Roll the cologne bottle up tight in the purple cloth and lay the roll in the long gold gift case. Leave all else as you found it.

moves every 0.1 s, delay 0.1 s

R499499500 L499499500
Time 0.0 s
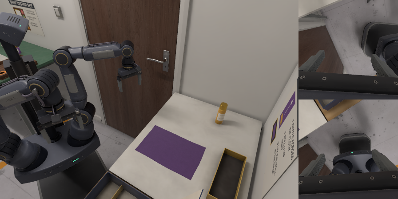C539 R420636364500600500418500443110e348607371 L471653467500600500418500443110e393602462

B503502502
B511507508
B522515515
R501501499 B533523522
B541529528
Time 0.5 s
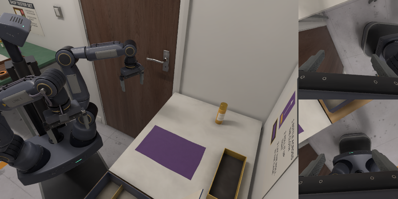C539 R428635364500600500419500441110e354607369 L476653467500600500420500441110e397602460

B547533533
B550536535
B553538538
B552537537
B549535534
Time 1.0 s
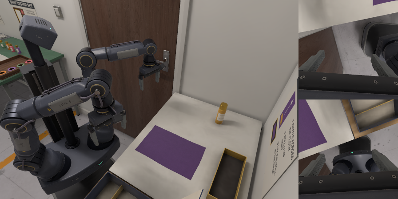C539 R466636364500600500427500431110e390607360 L501653473500600500428500431110e422602456

B544531530
B536525525
B526517518
B515510510
hold
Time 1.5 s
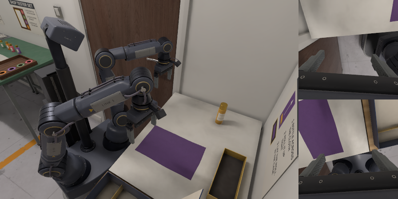C539 R494636367499600500434500425110e421607356 L518653478500600500434500425110e443602455

hold
hold
hold
hold
hold
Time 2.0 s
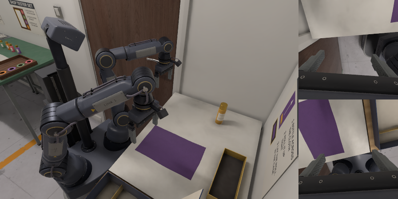C539 R494636367500600500434500425110e423607356 L519653479500600500434500425110e445602455

hold
L504500497499499498465
L511501493498498496500
L523502486496496493500
L533503481494494490500
L541504477493493488500
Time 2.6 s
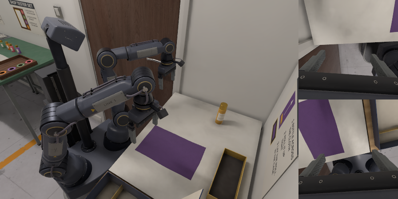C539 R494636367500600500434500425110e423607356 L526654475507600496438501422099e446602455

L545504474492493487500
L547503473491492486500
L548503472491492485500
L547503473491492485500
L547503473492492485500
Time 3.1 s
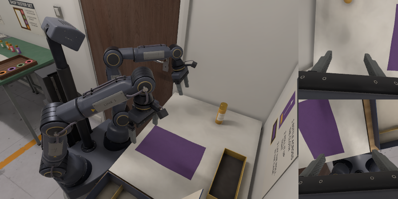C539 R494636367500600500434500425110e423607356 L550657461531594485450503414075e454602459

L547503474492492485500
L547503474492492485500
L546506475492493486500
L545510475492494486500
L540516480493496488500
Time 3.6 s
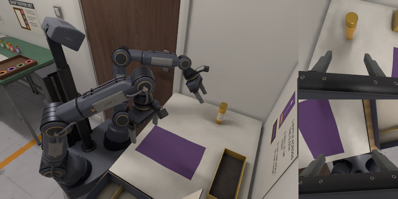C539 R494636367500600500434500425110e423607356 L576660448555580478462501407075e464603462

L533519485495498490500
L521516491498499493500
L512511495499499495500
L504505498
hold
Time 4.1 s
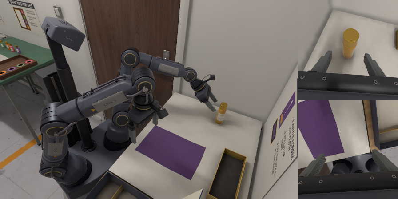C539 R494636367500600500434500425110e423607356 L589668442566571476466500406075e475605464

L499499500
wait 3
L499498500
L498497500
hold
hold
L499499500
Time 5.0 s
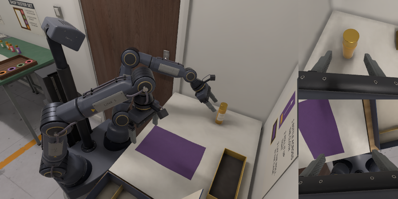C539 R494636367500600500434500425110e423607356 L589668442566571476466500406075e475605464

hold
L501501500
L503504498
L508509496
L514515493
L518520491
L519521490
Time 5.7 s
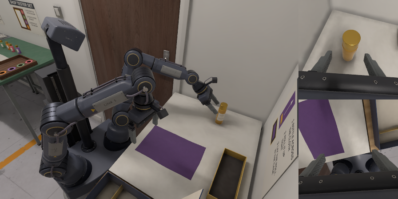C539 R494636367500600500434500425110e423607356 L593672441566571476466500406075e480606465

L515517492
L510512495
L506506497
hold
hold
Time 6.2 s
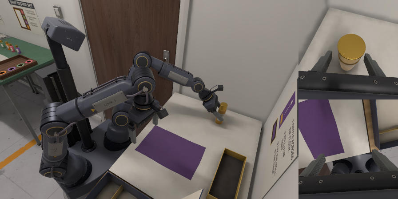C539 R494636367500600500434500425110e423607356 L600680437566571476466500406075e490610465

hold
L498499500500501500460
L499499500500501500460
L499499500500500500460
hold
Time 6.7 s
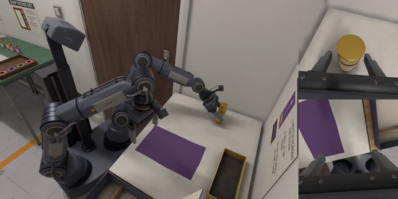C539 R494636367500600500434500425110e423607356 L601680437566571475465500406075e490610465

hold
L499498500500500500460
L499498500500500500460
L499498500500500499490
L498498500500500499490
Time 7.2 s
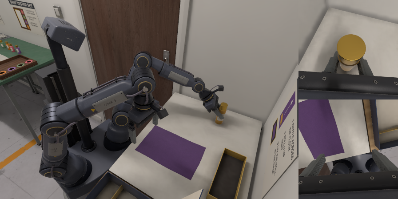C539 R494636367500600500434500425110e423607356 L601681437566571475465500406040e490610465

L498498500500500500490
hold
hold
hold
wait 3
R498501501500497500460 L496493499500500501500
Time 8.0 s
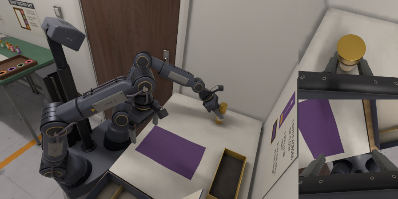C539 R494636367500600500434500425110e423607356 L601680437566571475465500406039e490610465

R497504503500494499460 L492486497501500503500
R495508505500488498460 L485474493503500506500
R494511508500482498500 L477467489503499510500
R493515510501477497460 L466466483501494517500
R493517513501474497460 L458474480498489522500
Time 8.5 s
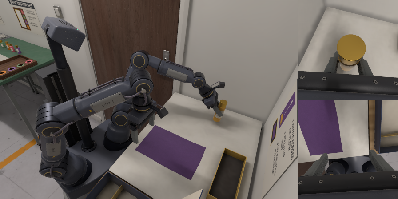C539 R493639369501600500447501415089e420606354 L595672434560577478466499406039e486608464

R493518512501473497460 L455488479495485524500
R493518513500472497460 L454499478493482525500
R492518513501472496500 L454504477492481525500
R491518513501473496500 L454505476492481525500
R491518512501473497500 L454505476492481525500
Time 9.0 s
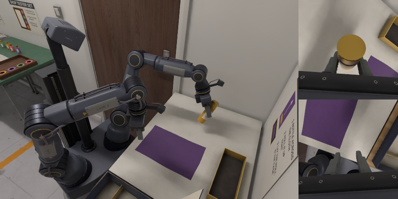C539 R490649376506600503495504400030e412605351 L573666423528594481497481402039e483607463

R492518513500472497500 L454505475491480526500
R493517513501473497500 L455505475491480525500
R492518514501473496500 L453504474491480526500
R492519513501473496500 L453503474491481526500
R492519513500474497500 L455502474492481525500
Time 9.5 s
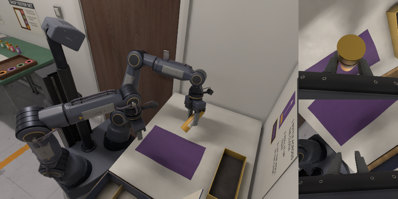C539 R486659382509599509544504410030e408604348 L549669410493595470541475412039e483607463

R493520513500475497500 L455502473492480526500
R493522513501477497500 L456502474491480526500
R494525514501478498500 L458504475491481525500
R497529514501481498500 L461510477492482522500
R501531512500488498500 L472522483494487516500
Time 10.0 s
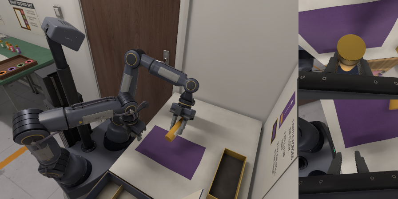C539 R483671389509599514579501438030e409605345 L527671397468580449576490436039e480606464

R502531510 L483531490496492510500
R503524508 L492529496
R502514504 L497519499
R500506502 L499509500
hold
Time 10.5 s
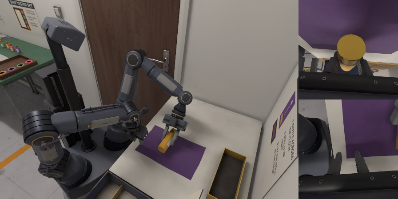C539 R485684394509599515585500447030e415606346 L520684392463571440585500447039e482606463

hold
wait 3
R498498499
hold
hold
hold
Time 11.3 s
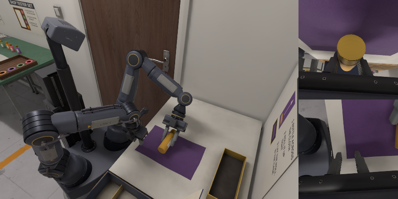C539 R484684394509598515585500447030e414606346 L520684392463571440585500447039e482607463

L498502500
L498506501
L498512501
L498515501e510504502
L498514500e510504502
L499509501500500500517
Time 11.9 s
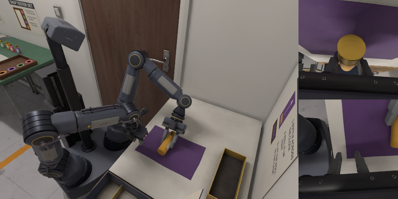C539 R484684394509598515585500447030e414606346 L519689392462571440585500447039e485607463

L499504500500500500500
hold
hold
hold
hold
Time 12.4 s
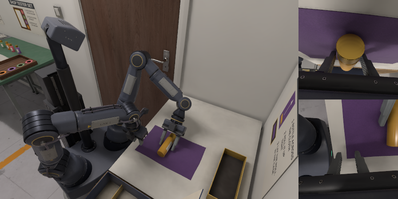C539 R484684394509598515585500447030e414606346 L519692392462571440585500447056e486608463

hold
hold
R499500500 L500494503502500499500
R499501500 L503488507504500497500
R498502500 L507479513508500495500
R498503500 L509473519511500493474
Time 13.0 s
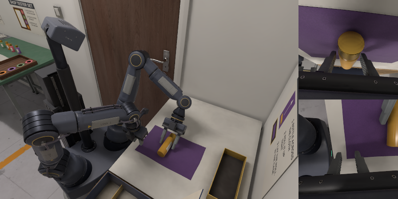C539 R484685394509598515585500447030e415606346 L520690393464573442585500447056e484607464

R499504500 L503475525514500491500
R499505500 L494484529515500490500
R498506500 L483494533515500490500
R498507500 L475501537515500490500
R498507501 L471505539515500491500
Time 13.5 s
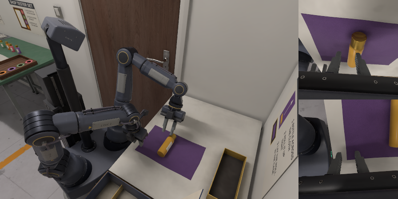C539 R484687394509599515585500447030e415606346 L519681407477589462585500447030e468604466

R499506501 L471507538515500491500
R499505500 L474514533513500493500
R499503500 L478520525509501495500
R499502500 L485520515505501497500
R499501500 L492515506502500499500
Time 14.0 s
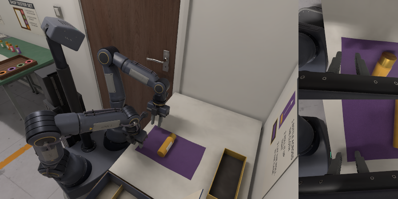C539 R484691394509599515585500447030e416607346 L506687425490598484585500447030e445605467

R499501500 L496508502
hold
hold
hold
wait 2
L500500499
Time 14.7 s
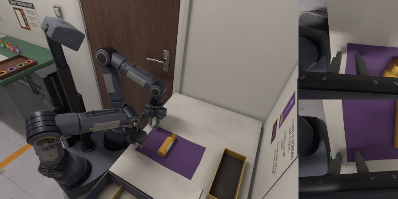C539 R484691394509598515585500447030e416607346 L504691426491599485585500447030e443605467

hold
hold
L499500500
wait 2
R499503500 L499503500
R499506500 L499506500
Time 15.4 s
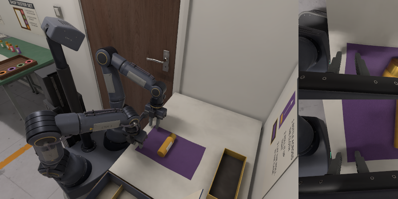C539 R484691394509598515585500447030e416607346 L504691426491599485585500447030e444605467

R500508500 L500508500
R500508500500500500490 L501507500500500500490
R502505499 L502504499
R503502498500500500480 L503503498500500500480
R504503497 L504503497
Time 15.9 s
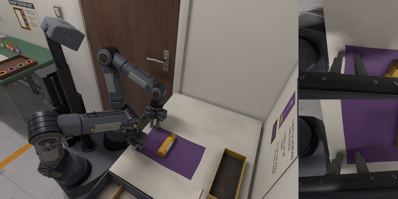C539 R484694394510598515585500447030e418607346 L505694426491599485585500447018e446604467

R504503496500500501472 L504503497500500500495
R504502496 L504503497500500500495
R504503497 L503503497
L502503498
R501503498 L501503499
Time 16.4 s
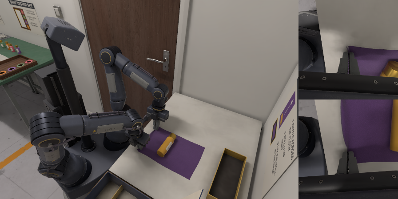C539 R487694393509599515585500447002e420608346 L507694424491599485585500447002e449604467

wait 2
R499503499500500500500
hold
L499503500
R497501501 L496502502
R493500503 L493500504
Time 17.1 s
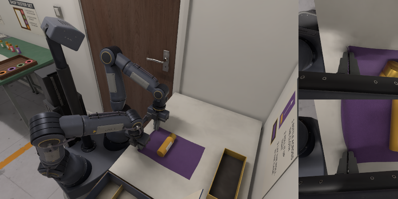C539 R487694393509598515585500447002e420608345 L507694424491599485585500447002e450604467

R491498505 L491498505
R491495505 L491496505
R494492503 L494492503
R498489501 L499489500
R507485495502500502500 L508485495502500502500
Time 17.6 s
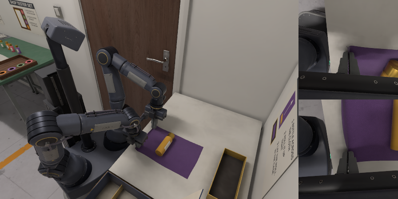C539 R484692395509599515585500447002e417607346 L504692426491598485585500447002e444605467

R516483489503500505500 L515483490503500505500
R523482484505500507500 L523481485504500507500
R527481483505500509500 L527481482506500509500
R528481481506500510500 L528482481507500510500
R529484481507500510500 L528484481507500510500
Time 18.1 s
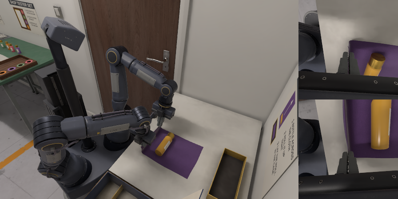C539 R493683389500598521584512447002e424611343 L513683421481598491584511447002e461604466

R529490481507500510500 L529490481506500510500
R529497481507500511500 L529496480506500511500
R528506482506500511500 L527505482507500511500
R526512482506500510500 L525512483507500510500
R517520488506500509500 L518520488506500509500
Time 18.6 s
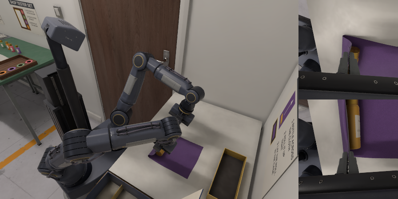C539 R509679379481593533580534450002e444624342 L529679411462593503580534450002e494610461

R508524494506500509500 L508523493506500508500
R502522498505500507500 L502521497505500507500
R500517499503500505516 L500517499503500505516
R500509499 L500509500
R501503499 L501503499
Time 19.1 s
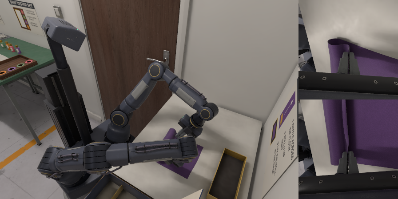C539 R514690375468585541574550454002e455637341 L534690407449585511574550454002e510619453

R502499498 L502499498
R502498498 L502497498
R501497498 L501497498
R500496499 L500496499
hold
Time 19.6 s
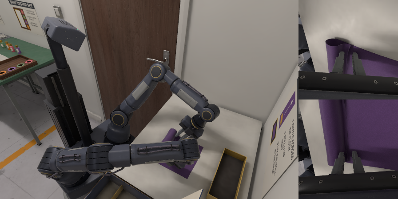C539 R516690375467585541573550454018e457638341 L536691406449585511573550454018e511620453

hold
hold
R498495498499500498500 L500493500499501498500
R498489496498500496500 L501486499498501495500
R497478492496500493500 L500477497496502490500
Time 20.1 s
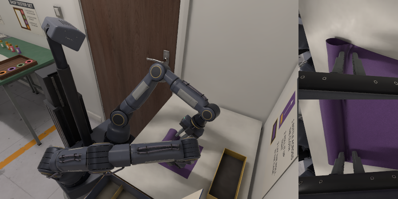C539 R516689374468586540574549454018e456638341 L536689406450586511574549453018e511620453

R494471488494500491540 L498472496494505487514e478486510
R483466484491500490540 L490477495493512486500
R472467481489500490540 L481488494493519488500
R461470480488499490540 L473496492493524489500
R454474480487499491537 L470501492493526489500
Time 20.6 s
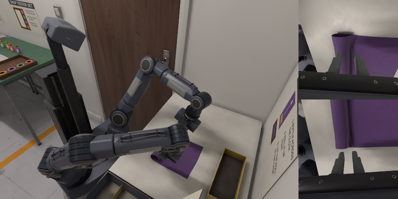C539 R510675367482594529580531449023e442623340 L533679404470595508573528437032e498612457

R452477481487499492500 L469502492493526489500
R452477481487499493500 L469502492492526490500
R459480484489499494500 L471501492493524491500
R467484487491499495500 L474501493494521491500
R477489491494499497500 L481500494496516493500
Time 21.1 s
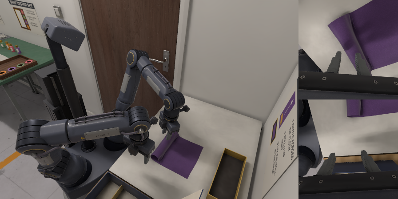C539 R486663357497600506584506446060e411608339 L517680400493600504538507408032e482606463

R485492495496499499500 L487500497497510496500
R493496498 L494500499498505499500
L498500500
L500499500500500500500
hold
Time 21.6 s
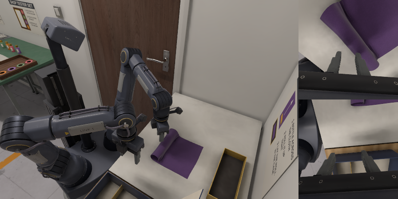C539 R479660354500600500585500447060e403606340 L512680398500600500522500402032e475605465

hold
hold
hold
R499499501
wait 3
L499509500
L501516499
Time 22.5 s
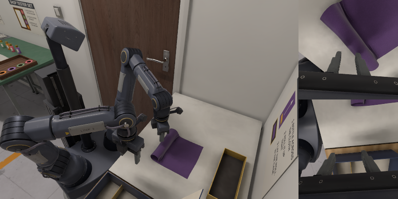C539 R479660355499600500585501447060e403606340 L512680398500600500522500403032e475605465

L509513494
L518505488
L524502485
L528502483
L529502482
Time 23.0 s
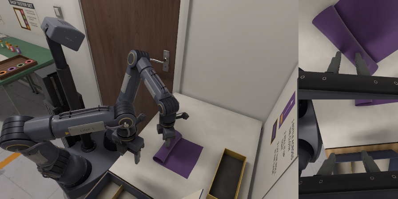C539 R479660355500600500585500447060e403606340 L520684392500600500522500403032e484607462

L528501482
L524503485e528512487
L519502488
L512496493
L501490499
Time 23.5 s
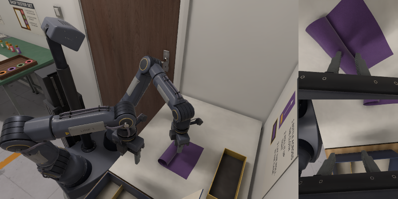C539 R479660355499600500585501447060e403606340 L533684384499600500522501403032e499612454

L479490513
L462495524
L469498520
L487499508
hold
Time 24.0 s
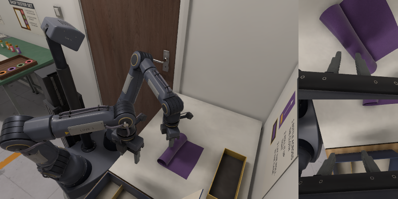C539 R479659355500600500585500447060e403606340 L522682391501600500522500402032e489608460

hold
L497505501
L497510501
L506508496
L517503490
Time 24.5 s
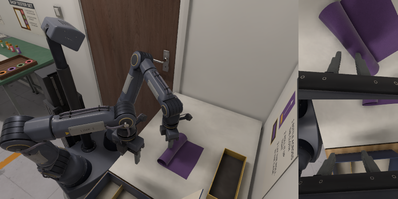C539 R479659355500600500585501447060e403606340 L522684391500600500522500403032e489608460

L524502485
L527502483
L529502482
L528501483
L523501485e523513485
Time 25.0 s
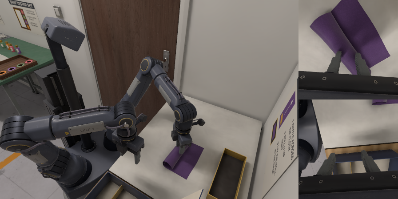C539 R479660355500600500585500447060e403606340 L536684383500600500522500403032e501613453

L518501488
L511495493
L501490499
L479491513
L462496524
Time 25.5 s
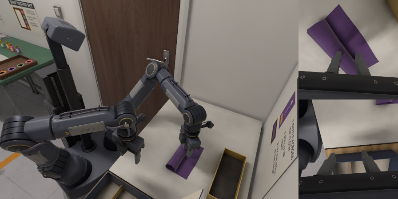C539 R480660355499600500585501447060e403606340 L541682379500600500522500403032e507617448

L469504521
L489509507
L507508495
L517503488
L524501484
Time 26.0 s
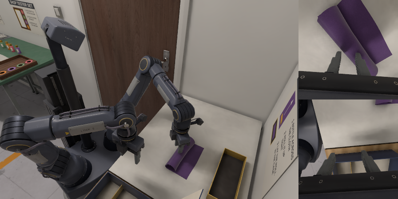C539 R479660355499600500585501447060e403606340 L534684384500600500522500402032e499612454

L528501483
L529502482e525517481
L527501482e523518480
L524502485
L519501488
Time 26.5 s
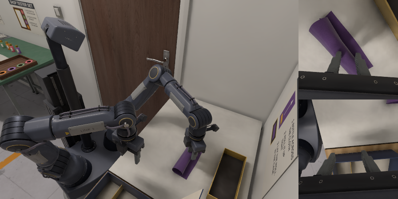C539 R479660355499600500585500447060e403606340 L548684375500600500522500403032e511619445

L511495493
L502490499
L480490513
L462494524
L468498521
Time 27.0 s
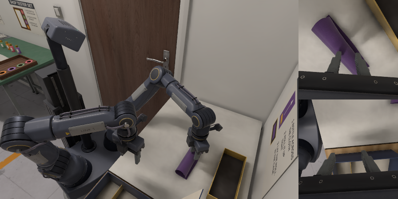C539 R480660355499600500585501447060e403606340 L547682376500600500522500402032e512620443

hold
L498500500
hold
hold
hold
hold
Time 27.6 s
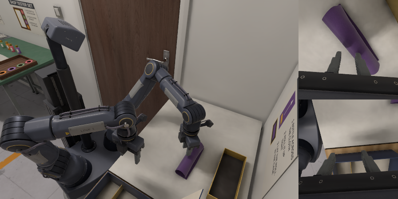C539 R479660355499600500585501447060e403606340 L541681379500600500522500403032e506616449

L499499501
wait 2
L499499500
hold
L499502500
L499509501
L504510498
L513506491
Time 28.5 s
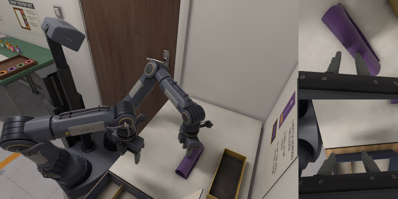C539 R479660355499600500585501447060e403606340 L541684379500600500522500403032e506616449

L523501484e521515483
L528501481
L530501481
L529501482
L523501485
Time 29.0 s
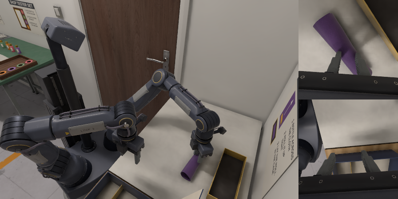C539 R479660355500600500585500447060e403606340 L555684371500600500522500402032e515623440

L517502489
L511502493
L506501496
L503497499
L501491500
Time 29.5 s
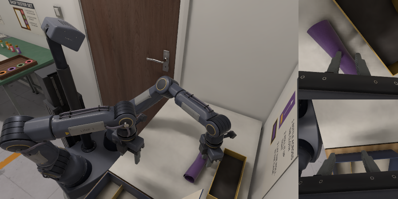C539 R479660355499600500585501447060e403606340 L562684366500600500522500403032e519628432

L498489501500495500534
L497492502500487500500
L496496503500478500500
L496496504500472499500
L496496505500470499500e496495504
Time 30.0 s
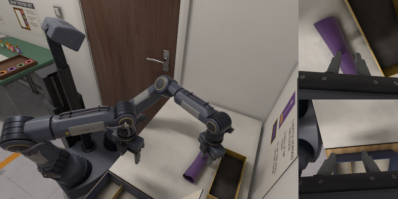C539 R479660355499600500585501447060e403606340 L561681367500600500544500410036e518627432

L495497505500469500500e497496504
L495497505500470500500
L496497504500474500500
L497498502500482500500
hold
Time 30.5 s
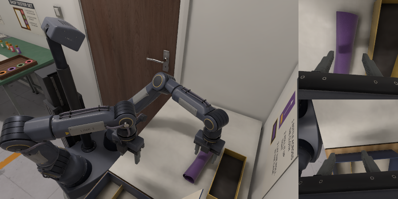C539 R479660355499600500585501447060e403606340 L559680369500600500582500443066e515624434

L499498500500498500500
hold
L499499501
L498500501500502500500
L495500500500504500500
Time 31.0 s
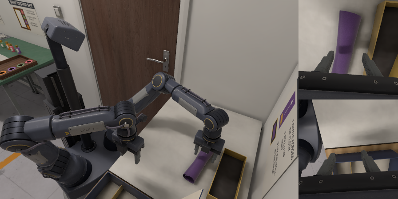C539 R479660355499600500585501447060e403606340 L559679369500600500585501447066e515623434

L493504500500506500500
L491511500500508499500
L492519500500507500500
L495524500
L498523500
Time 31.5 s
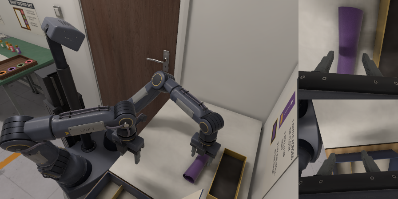C539 R479660355499600500585501447060e403606340 L556685369500600501578500438066e514623435

L499517500
L499509500
hold
hold
L499499500499500499494
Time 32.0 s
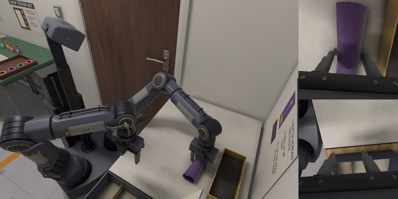C539 R479660355499600500585501447060e403606340 L556692369499600501578501438066e516624435

hold
L499499501500500500500
hold
L499499500500500500494
hold
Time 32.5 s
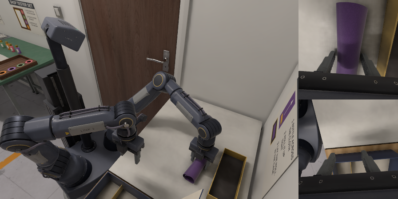C539 R479660355499600500585501447060e403606340 L556692369500600500578500438054e515624436

L499499500500500500494
hold
L499499500500500500494
hold
L499499501500500500494
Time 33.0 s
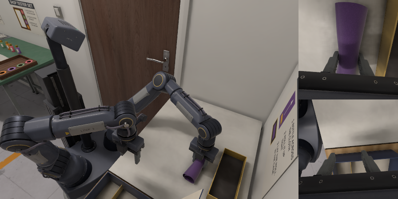C539 R479660355499600500585501447060e403606340 L556692369500600500578500438043e515624436

hold
L499499500500500500494
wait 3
L500494500500500499500
L500487500499499498500
L500475500497498496500e495494506
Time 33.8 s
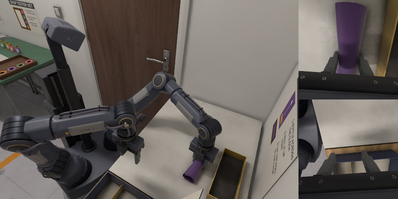C539 R479660355499600500585501447060e403606340 L556692369500600500578500438042e515624436

L501465499496497495500
L508459495496496494500
L516460489496496494500
R499500500 L527474482496496494500
L537488476496497494500
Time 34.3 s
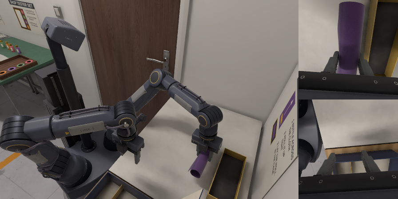C539 R479659355500600500585501447060e403606340 L560675367509599494581490443042e512621436

L541498473497497495500
L541499473497498496500
L535503476497498496500
L528508482498498496500
L516510490
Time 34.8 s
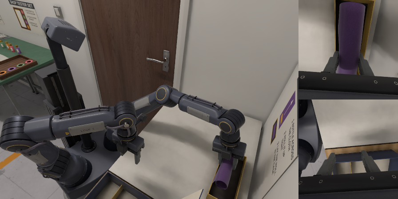C539 R480660355499600500585501447060e403606340 L580673354516598489583480447042e519633417

L505510497
L500506501499500499500
hold
hold
hold
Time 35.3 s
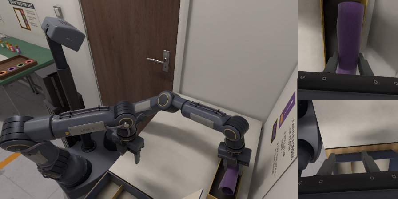C539 R479660355499600500585501447060e403606340 L585677352519597488583477449042e521636415

hold
hold
L499502500
L499506500
L499513500
L498518501e507503507
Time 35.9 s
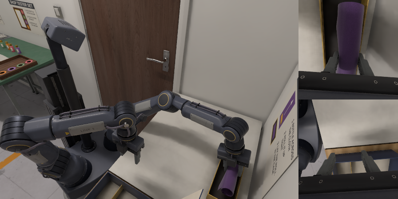C539 R479660355499600500585501447060e403606340 L585680351519597488583477449042e521636415

L498522501
L499521501
L499515500
L498510500500500500510
L499504500500500500508
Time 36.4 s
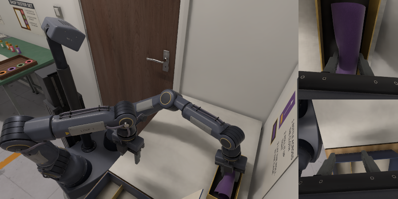C539 R479660355499600500585501447060e403606340 L584690351519597488583477449042e523637419

L499501501
hold
hold
hold
hold
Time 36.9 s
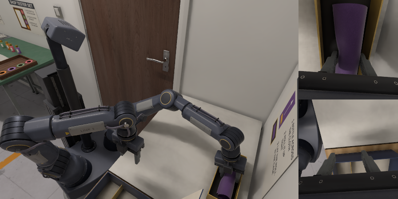C539 R479660355499600500585501447060e403606340 L584691351519597488583478449050e523638419

hold
L498493501
L497486502
L494474503
L491464505500500500530
L486457509
L481457513
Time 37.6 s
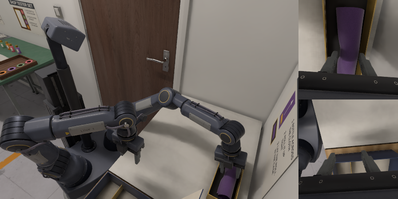C539 R479660355499600500585501447060e403606340 L582682353519597488583478449050e521634419

L477463516
L476470517
L481479514
L488487509
hold
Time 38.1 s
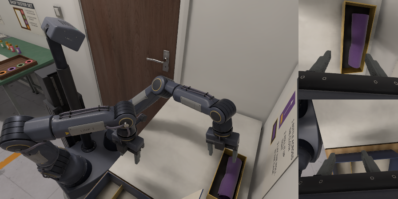C539 R479660355499600500585501447060e403606340 L572664360519597488583477449080e514624427

L498497501
hold
hold
hold
hold
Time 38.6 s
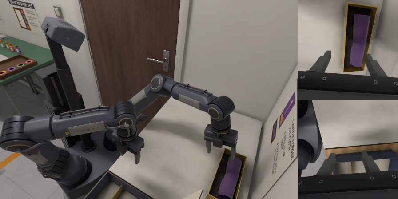C539 R479660355499600500585501447060e403606340 L571663361519598488583478449080e513623428

hold
hold
hold
hold
hold
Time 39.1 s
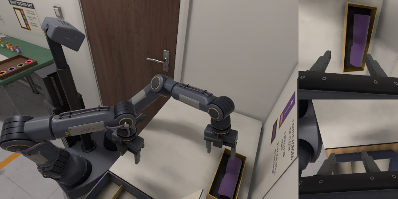C539 R479660355499600500585501447060e403606340 L571663361519598488583478449080e513623428

done
